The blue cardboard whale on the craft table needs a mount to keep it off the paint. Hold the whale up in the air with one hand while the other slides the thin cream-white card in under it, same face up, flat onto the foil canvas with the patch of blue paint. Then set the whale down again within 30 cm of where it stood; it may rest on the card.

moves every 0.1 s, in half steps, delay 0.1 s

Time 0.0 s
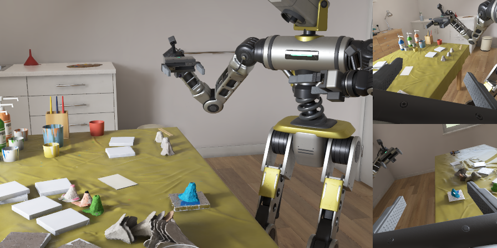C513 R502547648525517405403501475110e529587733 L581547569429513569569534564110e668574573

hold
R500504500 L500504500
R500512500e500512500 L500512500e500512500
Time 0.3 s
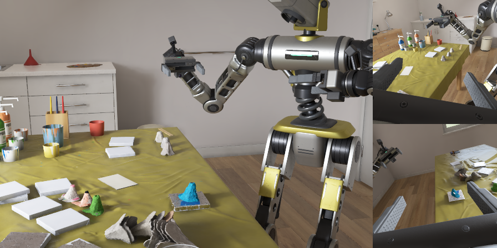C513 R502547648525517405403501475110e529587733 L581547569429513569569534564110e668574573

R500524500e498524499 L500524500e500524500
R500534500e498536499 L500534500e500536500
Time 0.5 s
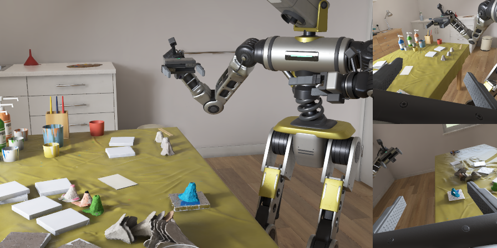C513 R502549648525517405403501475110e529588733 L581549569429513569569534564110e668575573

R500542500e502542501 L500542500e500542500
R500552500e506546500 L500552500e501546502
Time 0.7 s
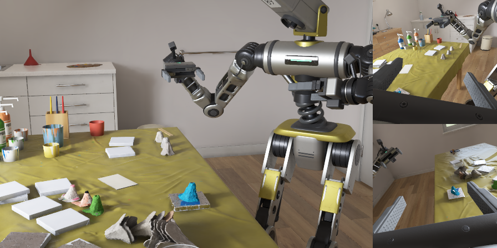C513 R502553648525517405403501475110e529591733 L581553569429513569569534564110e668579573

R500550500e504544499 L500550500e501544502
R500542500e500542500 L500542500e500542500
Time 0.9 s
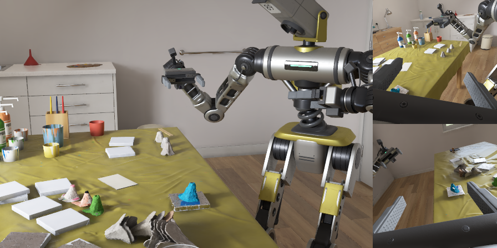C513 R502559648525517405403501475110e530597733 L581559569429513569569534564110e668584573

R500542500e500542500 L500542500e500542500
R500540500e498540499 L500540500e500540500
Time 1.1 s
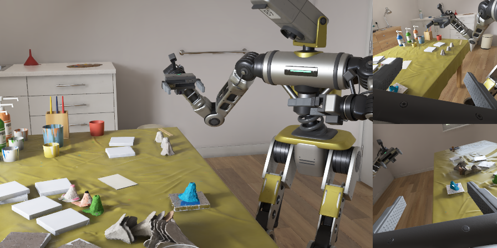C513 R502563648525517405403501475110e530601733 L581564569429513569569534564110e668589574

R500540500e500540500 L500540500e500540500
R500542500e500540500 L500540500e500540500
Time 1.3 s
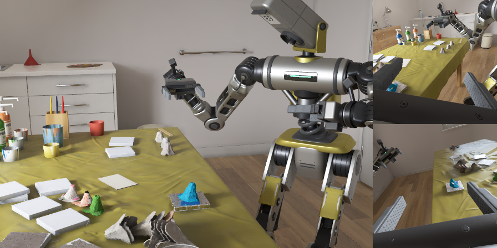C513 R502568648525517405403501475110e530606733 L581568569429513569569534564110e668593574

R500540500e498540499 L500540500e500540500
R500538500e498540499 L500540500e500540500
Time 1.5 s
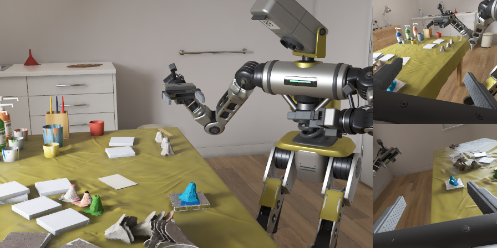C513 R502573648525517405403501475110e531610733 L581573570429513569569534564110e668598574

R500538500e498540499 L500540500e500540500
R500542500e500540500 L500542500e500542500
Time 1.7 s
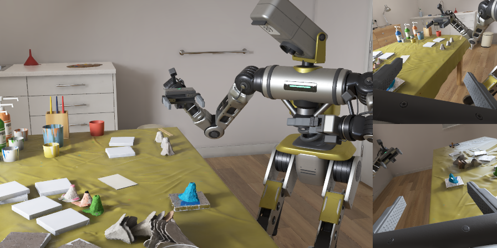C513 R502577648525517405403501475110e530615733 L581577570429513569569534564110e668602574

R500540500e499540502 L500540500e498540499
R500540500e500540500 L500540500e500540500
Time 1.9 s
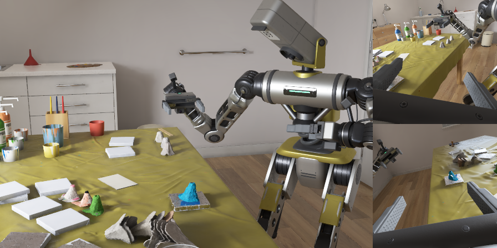C513 R502581648525517405403501475110e530619733 L581582570429513569569534564110e668607574

R500540500e500540500 L500538500e500540500
R500538500e498540499 L500538500e500540500
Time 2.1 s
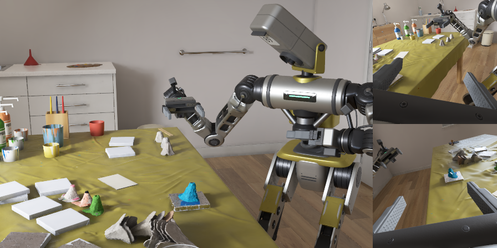C513 R502586648525517405403501475110e530623733 L581586570429513569569534564110e668611574

R500532500e494536500 L500532500e499538498
R500522500e491530502 L500522500e497530495
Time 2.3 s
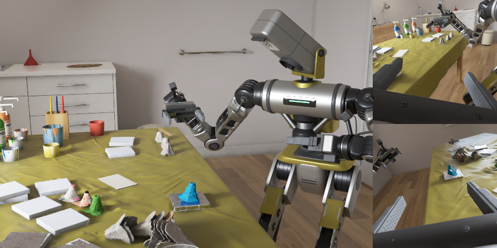C513 R502590648525517405403501475110e530628733 L581590569429513569569534564110e668616574

R500510500 L500510500
hold
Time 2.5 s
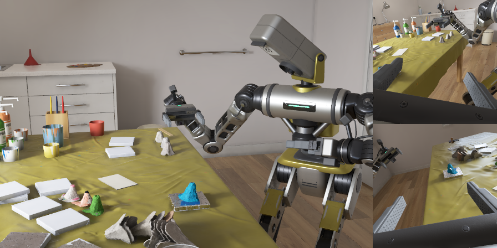C513 R502592648525517405403501475110e529631733 L581592569429513569569534564110e668619573

hold
hold
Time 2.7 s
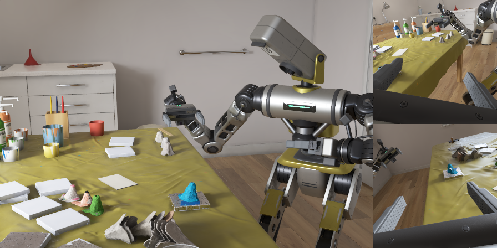C513 R502591648525517405403501475110e529631733 L581592570429513569569534564110e668619573

hold
R479510487506498502500 L478502496500494494500
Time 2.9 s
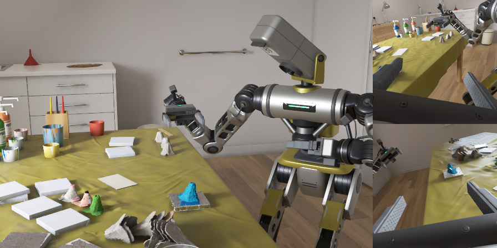C513 R502592648525517405403501475110e529631733 L581592569429513569569534564110e668619573

R458518473512498503500 L455504491498488485500
R438526461517496505500 L433506487498482479500
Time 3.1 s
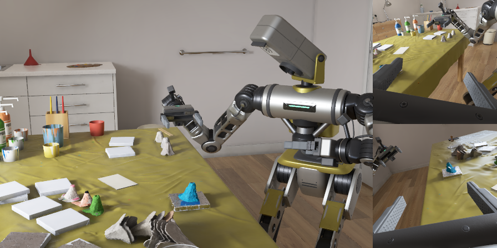C513 R499593646526520406403501474110e527631733 L578592569427515567568532566110e667619573

R427530456519494508500 L423506484499480475500
R420532452521494508500 L418506482498478472500
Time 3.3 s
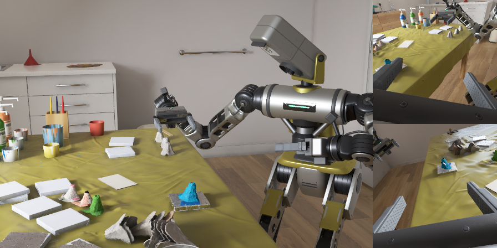C513 R492596642527527408404501472110e521626732 L570593567425522562566527570110e664617571

R418532451522496509500 L418506482498476472500
R496506499501500498500 L526498505502508509500
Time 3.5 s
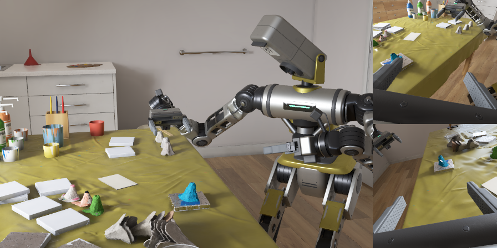C513 R490597640528529408404501471110e516623731 L562593565423530556562521575110e659613568

L563496514502518521500
hold
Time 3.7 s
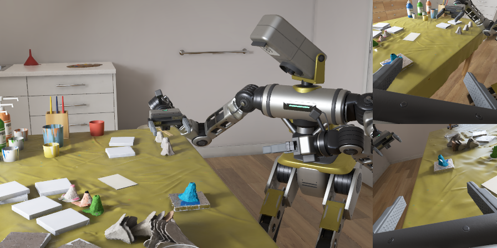C513 R489598640528529409404501471110e516623731 L567593566424526559565523573110e659613568

R498500501 L497500503
hold
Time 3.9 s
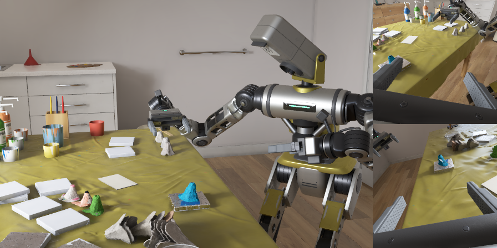C513 R489598640528529409404502471110e516623731 L567593566424525560565524572110e661614569

R504500501
R512500503
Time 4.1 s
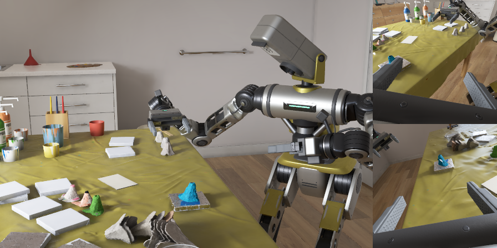C513 R489598640528529409404502471110e516623731 L567593566424525560565524572110e661614569

R515500504 L500500500
R514498502
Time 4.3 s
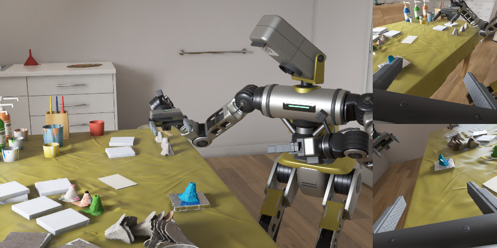C513 R491598640528529409404502471110e517623732 L567593567424525560565524572110e661614569

hold
hold
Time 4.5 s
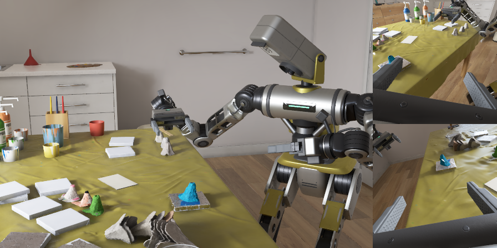C513 R492597640528529408404502471110e518624732 L567593566424525560565524572110e661614569

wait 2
Re500494506
Re498480520
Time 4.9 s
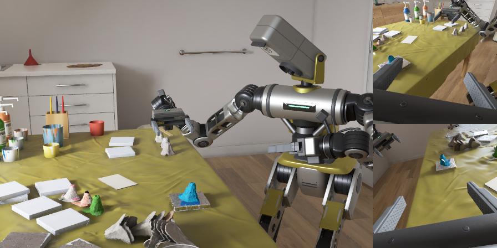C513 R492597640528529408404502471110e518624732 L567593566424525560565524572110e661614569

Re497468530
Re498464535
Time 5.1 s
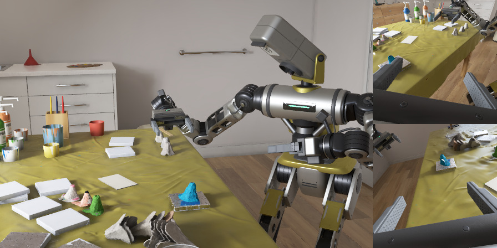C513 R492597640528529409404502471110e518622734 L567593566424525560565524572110e661614569

hold
Re499488510
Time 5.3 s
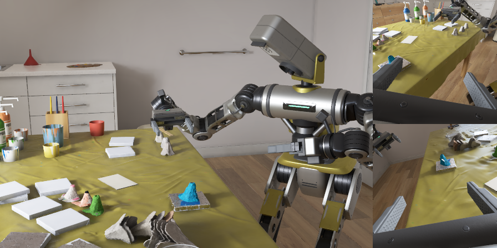C513 R492598640528529409404502471110e517618738 L567593566424525560565524572110e661614569

hold
hold
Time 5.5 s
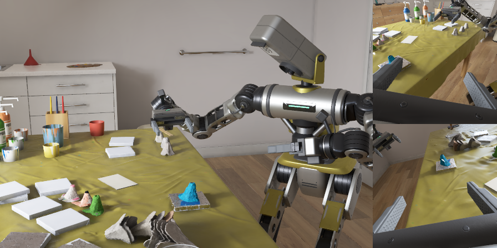C513 R492597640528529408404502471110e517617739 L567593566424525560565524572110e661614569

R479502487502500501500 L476502495500494492500
R457506475504498501500 L451504490498486485500
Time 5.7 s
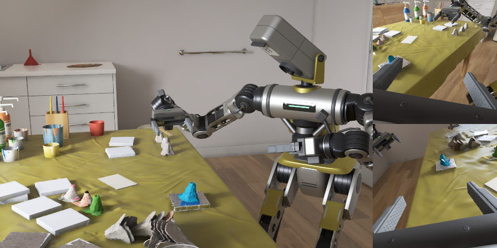C513 R492597640528529409404502471110e517617739 L567593566424525560565524572110e661614569

R438510463508498502500 L429506486499480477500
R429512456511498505500 L422506483498478472500
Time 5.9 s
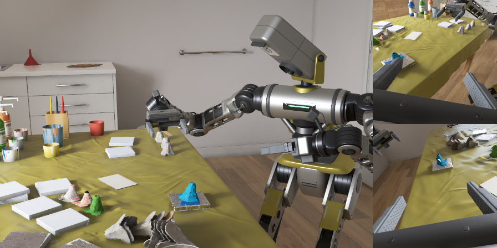C513 R486598637529531409405502470110e513614737 L560594565422531555562520576110e658612568

R433516459511498505500 L428504483497480476500
R443516467509498505500e452426478 L439504486497482480500
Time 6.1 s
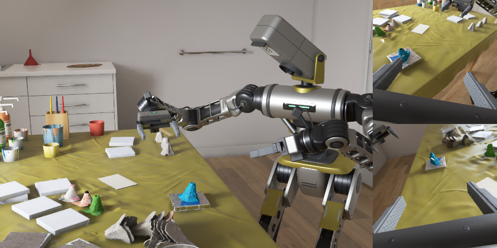C513 R478600632529536411405501469110e506607734 L552594563422540548557514581110e652608566

R449514468509498505500 L447504489497484480500
R453512474510498503500 L453504488498486485500
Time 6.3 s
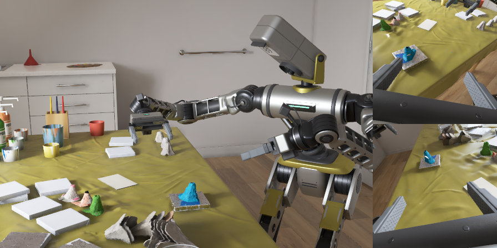C513 R472601628530539413405501468110e501599732 L546595562422546543553511584110e647605564

R460512480510500503500e476474468 L461504491498488487500
R465512484509500505500e483514459 L467504492500488487500
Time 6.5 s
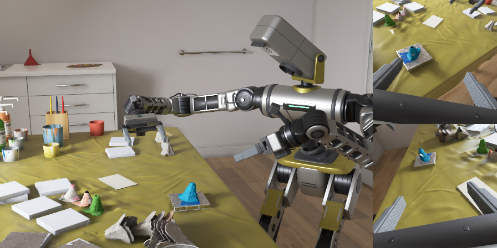C513 R468603626530543415405501468110e497591729 L541595560423550539549508587110e643601564

R468514480509498505500e485534450 L467502492499490489500
R468512480509498505500e485534444 L465502492499490489500
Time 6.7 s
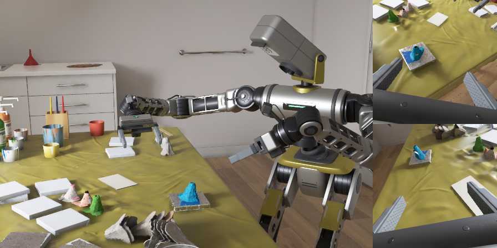C513 R464604624529546416406500467110e495592724 L537595560424554536546506589110e639599564

R453520474513498506500e482538418 L448506491499486483500
R437528465519496508500e478524389 L431512488497480476500
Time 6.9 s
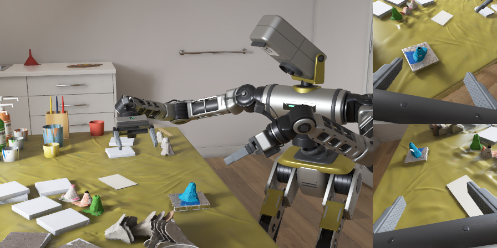C513 R460606622529550418406500466110e494596718 L533596559425557533543504590110e636597564

R431536457522494509500 L419528491496482478500
R433536459524494509500 L419544499499484483500
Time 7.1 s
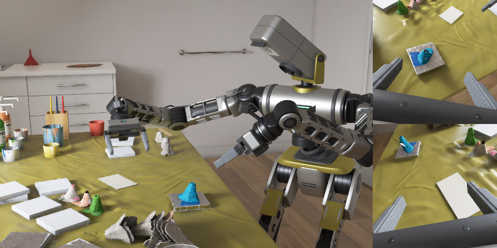C513 R453609618529556423407500464110e492599706 L525597557428565527536502593110e628591565

R443530469522496509500 L432552505499490489500
R459522477519496508500 L454544507
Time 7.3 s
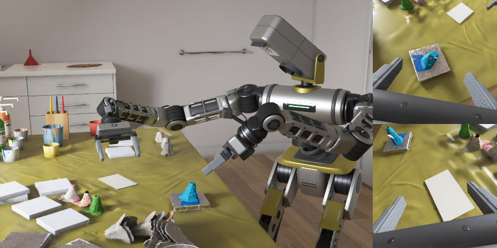C513 R446613613529564429407501462110e490596693 L516602557431569523532500595110e619588569

R475512486511498505500 L477528506498498499500
L491512502
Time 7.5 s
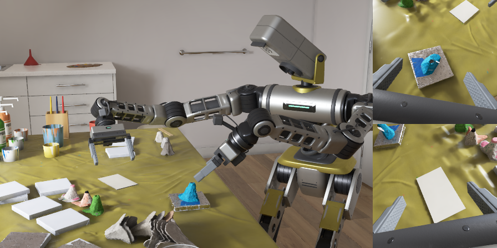C513 R442615611529569433408501461110e489591683 L512607558432569522531500595110e615588572

L498504501500500500500
hold
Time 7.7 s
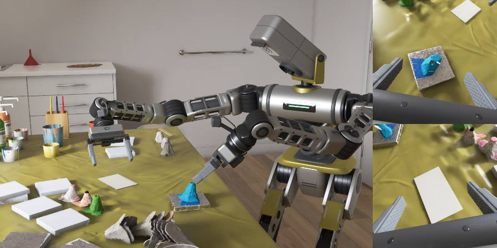C513 R442615611529569434408500461110e489588680 L511607558432570522530500595110e614588572

L500500500
hold
Re498494508
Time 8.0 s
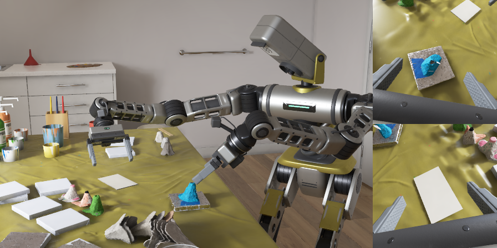C513 R442615611528569434408500461110e489589680 L511608558432570522531500595110e614588572

Re498488514
hold
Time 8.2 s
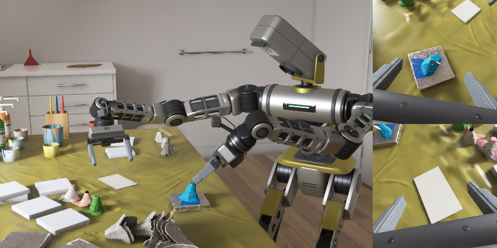C513 R442615611528569434408500461110e489588681 L511608558432570522531500595110e614588572

Re497486510
hold
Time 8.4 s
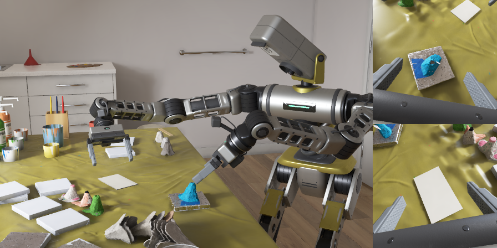C513 R442615611528569434408500461110e489587682 L511607558432569522531500595110e614588572

Re499486510
hold
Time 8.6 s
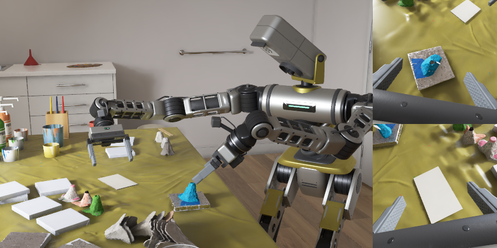C513 R442615611528569434408500461110e488586683 L511608558432570522531500595110e614588572

hold
hold
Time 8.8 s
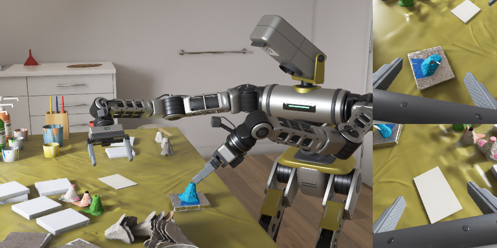C513 R441615611528569434408500461110e488584684 L511607558432569522531500595110e614588572

R501524496 L487524502500500500471
R500546494500500500496 L474548505500500500460
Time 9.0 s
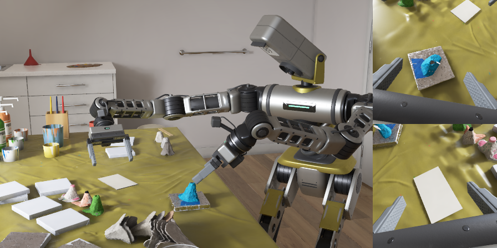C513 R441615611528569434408500461110e488584684 L511608558432570522531500595110e614588572

R498554493500502500500 L464560508500500500466
R499548496 L466554509500500500474
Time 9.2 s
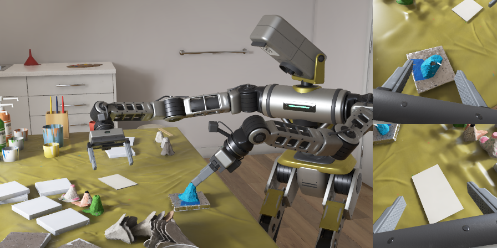C513 R442618611528569434408500461110e488586683 L510611559432569522531500595075e611589574

R501540498 L470544510
R500530500 L475534507
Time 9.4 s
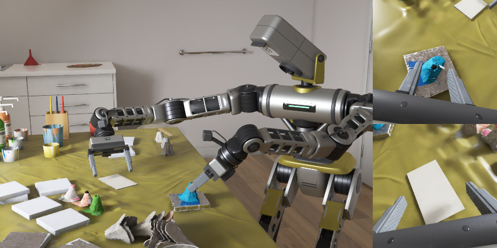C513 R442625610528569433408500462106e489589683 L505619560432569522531500595044e607590578

R500516500 L486518504
hold
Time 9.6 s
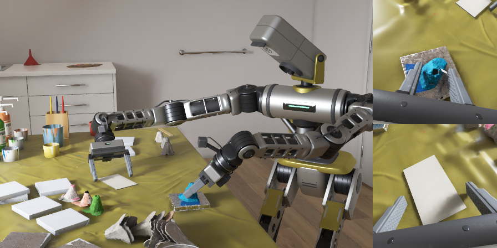C513 R441628610527569433408500462106e489590682 L502623560432570522531500595044e604590581

hold
R500508500502500501467
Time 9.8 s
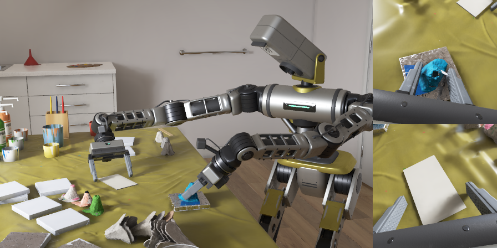C513 R441628610528569433407500462106e489590682 L502623561432569522531500595044e603590581

hold
L498500499
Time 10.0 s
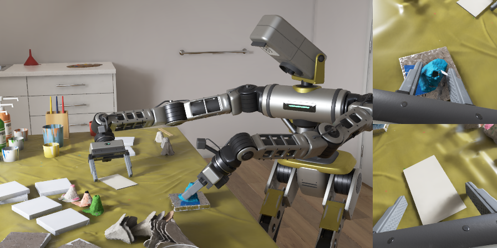C513 R441628610528569433407500462091e489590682 L502623561432569522531500595044e603590581

hold
hold
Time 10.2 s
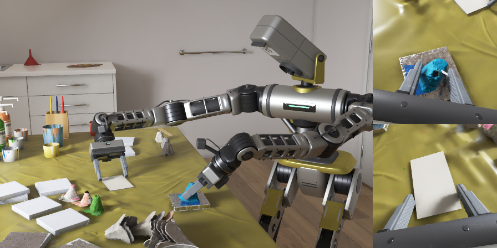C513 R441628610528569433407500462075e489590682 L502623561432570522531500595044e603590581

hold
R505484497502500501497 L500500500500500500497
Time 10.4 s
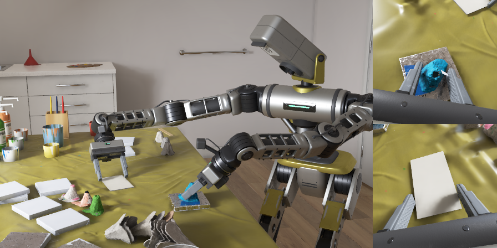C513 R441628610527569433407500462075e489590682 L501623561432570522531500595044e603590582

R512460489502502501500 L500500500500500500497
R529450471500506500500e494486536 L500500500500500500497
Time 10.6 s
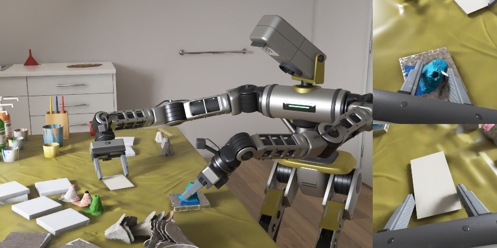C513 R442626609527569433407500462076e489590683 L501623561432570522531500595041e603590581

R550462456500510500500e495496544
R568482445500512500500 L500500500500500500497
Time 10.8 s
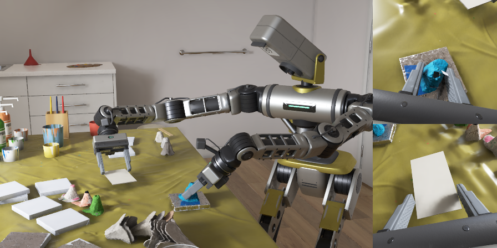C513 R446621605525570433406500465076e488588686 L501623561432570522531500595038e603590581

R575494436500514500500
R578500433500514500500 L500502500500500500497
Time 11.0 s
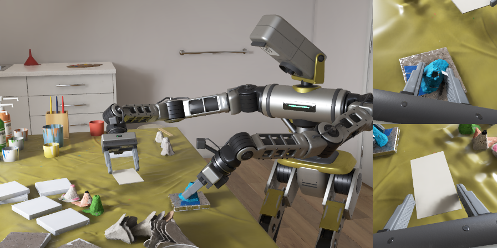C513 R454620599521570432405500470076e488589691 L501623561432569522531500595036e603590581

R575500435498514499500
R572500438499514498500 L500502500500500500497
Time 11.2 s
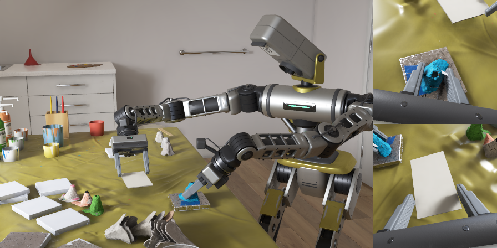C513 R462620592518570431403499475076e488590692 L501623561432569522531500595036e603590581

R567500442501512498500 L500502500500500500497
R553500455500510500500 L500502500500500500497
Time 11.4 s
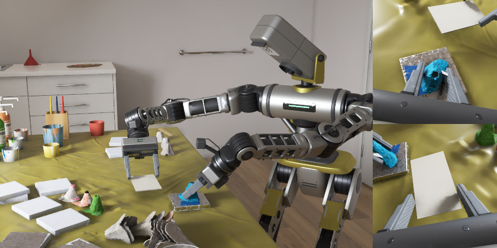C513 R470620586515570430402500480076e488590691 L501623561431569522531500595036e603590581

R536500469500508500500 L500498500500500500497
R517500484 L500480500500500500497
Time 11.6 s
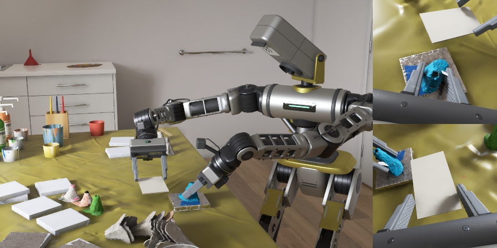C513 R475620581512570429401500484076e488590689 L501623561431569522531500595035e603590581

L502456501500500500497
L504436499500500500497
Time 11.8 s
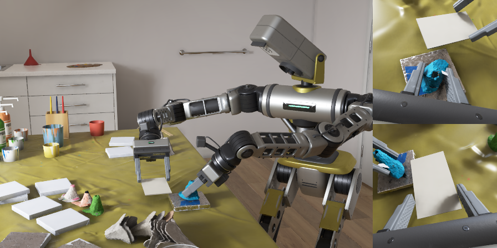C513 R477620580511570429401500484076e488590688 L501620561432569522531500595035e603589581

L505428497500500500497
L509426496500500500497
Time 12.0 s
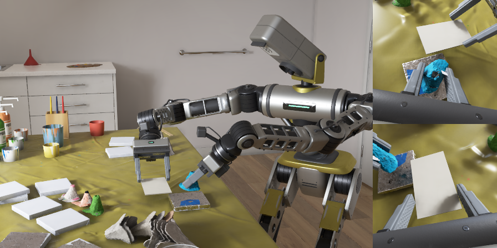C513 R477620580511570429401500484076e488590688 L502613560432570522531500595035e604586580

L511430497500500500497
R500500500 L509444496500500500497
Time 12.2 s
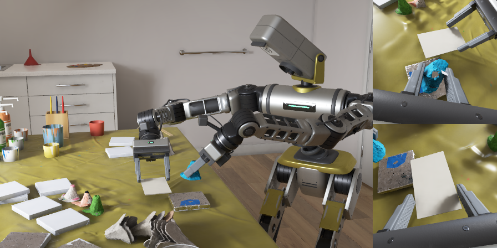C513 R476620580511570429401500484076e488590688 L503605560431569522531500595035e604582579

L505462497500500500497
L502482499500500500497
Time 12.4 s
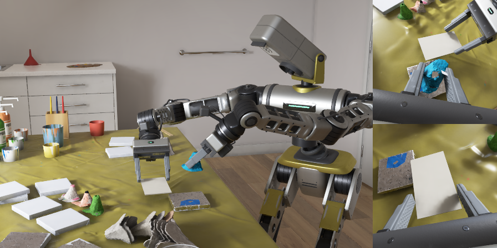C513 R476620580511570429401500484076e488590688 L504599560431570522531501595035e605579578

L502496501502500501497
L500500500500500500497
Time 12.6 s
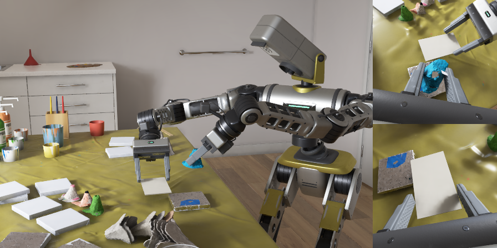C513 R476620580511570429401500484076e488590688 L504598560432570522531500595035e605578578

L500500500500500500497
R505500497 L500500500500500500497
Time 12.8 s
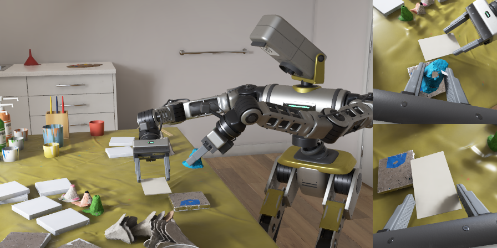C513 R476620580511570429401500484076e488590688 L504598560432570522531500595035e605578578

R525502486 L500500500500500500497
R549504477 L500500500500500500497
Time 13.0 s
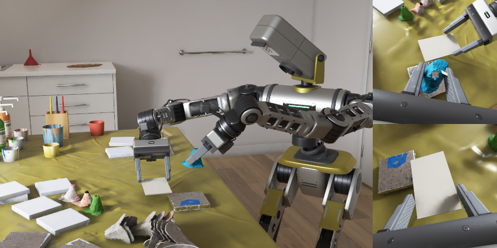C513 R477620579511570429401500484076e488590688 L504598560432569522531500595035e605578578

R568504468 L500500500500500500497
R576504462 L500500500500500500497
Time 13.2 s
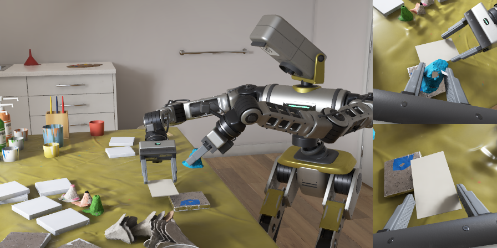C513 R483620577511570429401500485076e489591687 L504598560432569522531500595035e605578578

R578506460 L500500500500500500497
R573508465e505502468 L500500500500500500497
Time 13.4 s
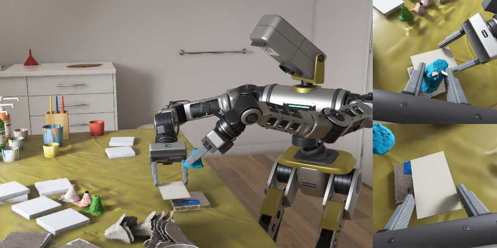C513 R492621572511570429401500484076e489591684 L504598560432570522531500595035e605578578

R549518477e504502478 L500500500500500500497
R524524488500500500518 L500500500500500500497
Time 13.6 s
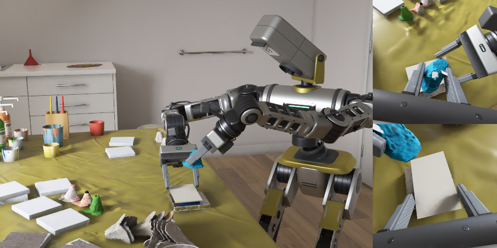C513 R499622569511570429401500484076e490591680 L504598560432570522531500595035e605578578

R509518496 L500500500500500500497
L500500500500500500497
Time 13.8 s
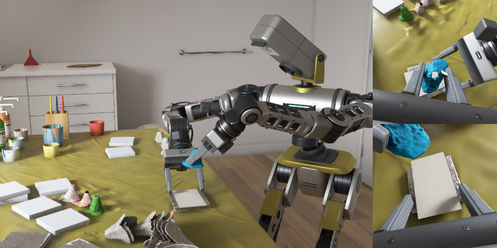C513 R501625568511570429401500484094e490592679 L504598560432570522531500595035e605578578

L500500500500500500497
R498500499 L500500500500500500497
L500500500500500500497
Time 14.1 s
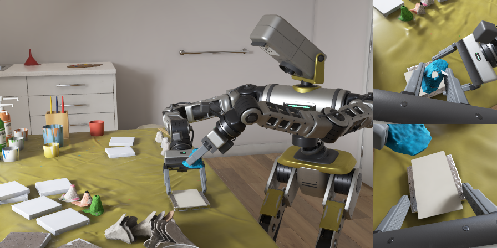C513 R501625568511570429401500484094e490592679 L504598560432570522531500595035e605578578

L500500500500500500497
L500500500500500500497
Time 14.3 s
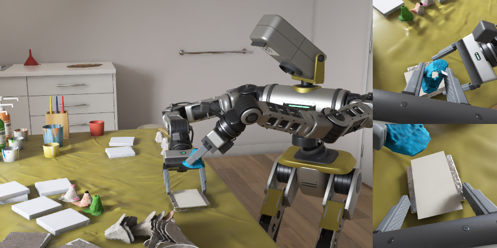C513 R501625568511570429401500484094e490592679 L504598560432570522531500595035e605578578

L500500500500500500497
R499498504 L500500500500500500497
R495486517 L500500500500500500497
R484474535500500500505 L498504499500500500497
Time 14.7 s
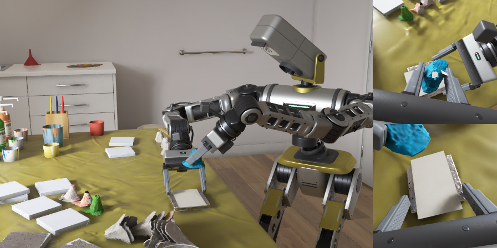C513 R501625568511570429401500484094e490592679 L504598560432570522531500595034e605578578

R464468544 L496524499500500500497
R443468546500500500505 L494548500500500500497
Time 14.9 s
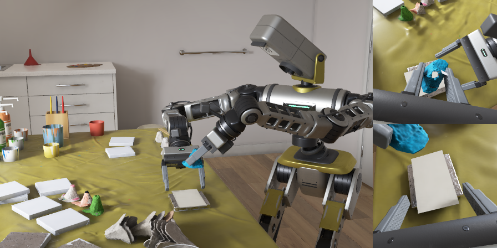C513 R500623570511570429401500485095e489591682 L504598560432570522531500595034e605578578

R427472543 L491568502500500500497
R419476541500498500504 L489574501500500500497
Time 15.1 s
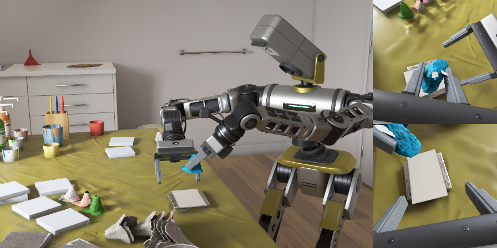C513 R494618577511570429401500485104e488589687 L504603560432570522531500595034e604580579

R422478538 L492572500500500500497
R428480533 L494562500500500500497
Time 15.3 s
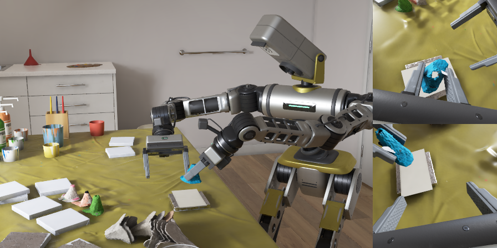C513 R485616581511570429401500484108e488588691 L502611560432569522531500595034e604584580

R445486525 L498546499500500500497
R462490516 L498532499500500500530
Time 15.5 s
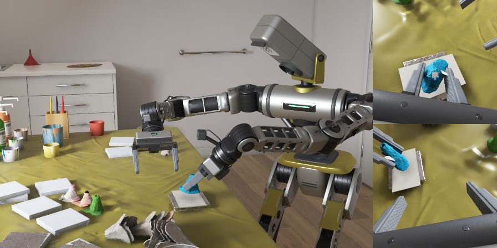C513 R477614585512570429401500484108e488588693 L502618560432569522531500595034e603587581

R481494507 L500516500
hold
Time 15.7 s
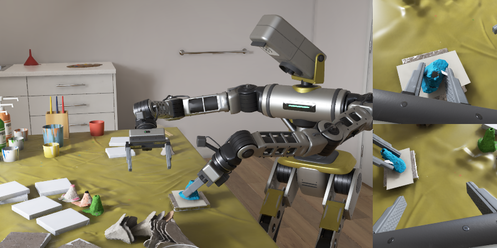C513 R472612587512570429401500484108e488587693 L502622560432569522531500595034e603588581

hold
hold
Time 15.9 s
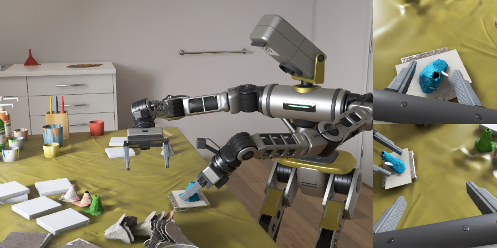C513 R472612587512570429401500484108e488587693 L502623560431569522531500595064e603589581

hold
L517478492500500500516
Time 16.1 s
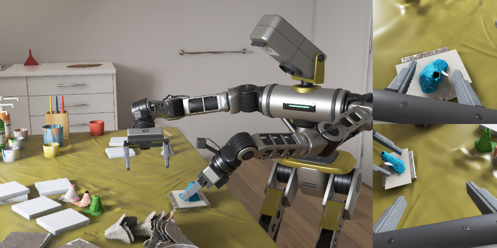C513 R472612587512570429401500484108e488587693 L502623560432569522531500595064e603589581

L537456488500500500531
L553440482e555506454
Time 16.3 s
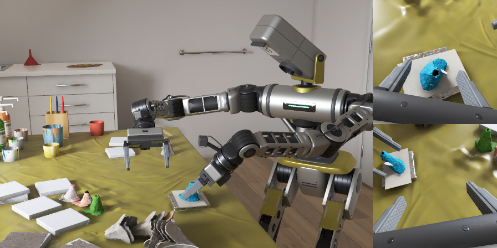C513 R472612587512570429401500484108e488587693 L504619559432569522531500595093e605589580

L558432481500500500510e554500459
L561424478
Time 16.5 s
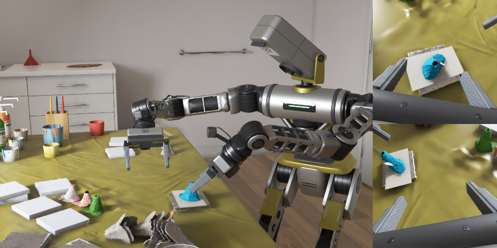C513 R472612587512570429401500484108e488587693 L510613557431569522531500595105e611590575

R500500500 L561426478500500500505
L548442485
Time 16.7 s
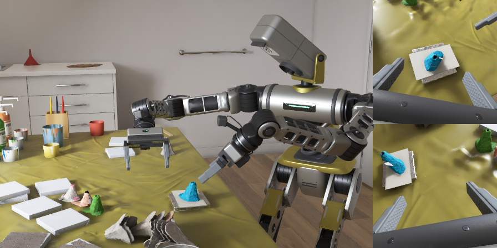C513 R472612587512570429401500484108e488587693 L517604555431569522530501595110e616589571

L534462491
L516480494
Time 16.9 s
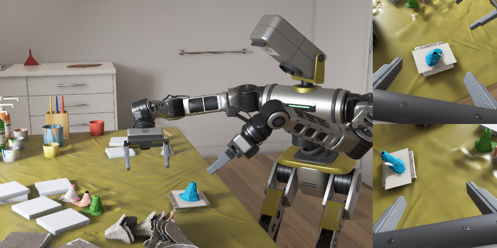C513 R472612587512570429401500484108e488587693 L522599553431569521530501595110e621587568

L505492497
hold
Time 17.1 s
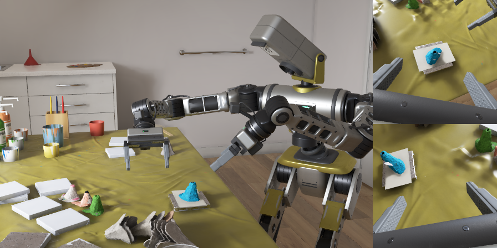C513 R472612587512570429401500484108e488587693 L523597553431569522530500595110e622586567

hold
hold
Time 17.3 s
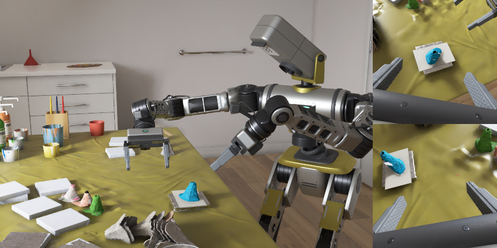C513 R472612587512570429401500484108e488587693 L523597553431569522530500595110e622586567

hold
hold
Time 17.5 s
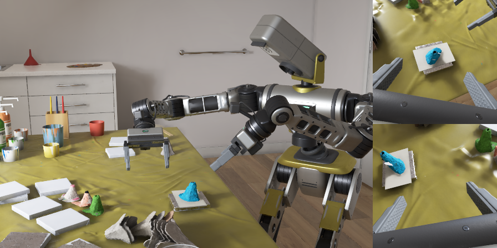C513 R472612587512570429401500484108e488587693 L523597553431569522531500595110e622586567

hold
hold
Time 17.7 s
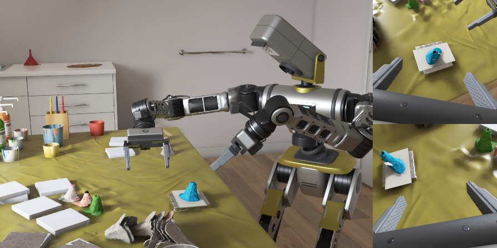C513 R472612587512570429401500484108e488587693 L523597553431569522531500595110e622586567

hold
hold
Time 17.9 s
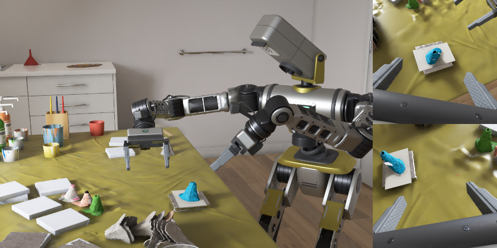C513 R472612587512570429401500484108e488587693 L523597553431569522531500595110e622586567

done
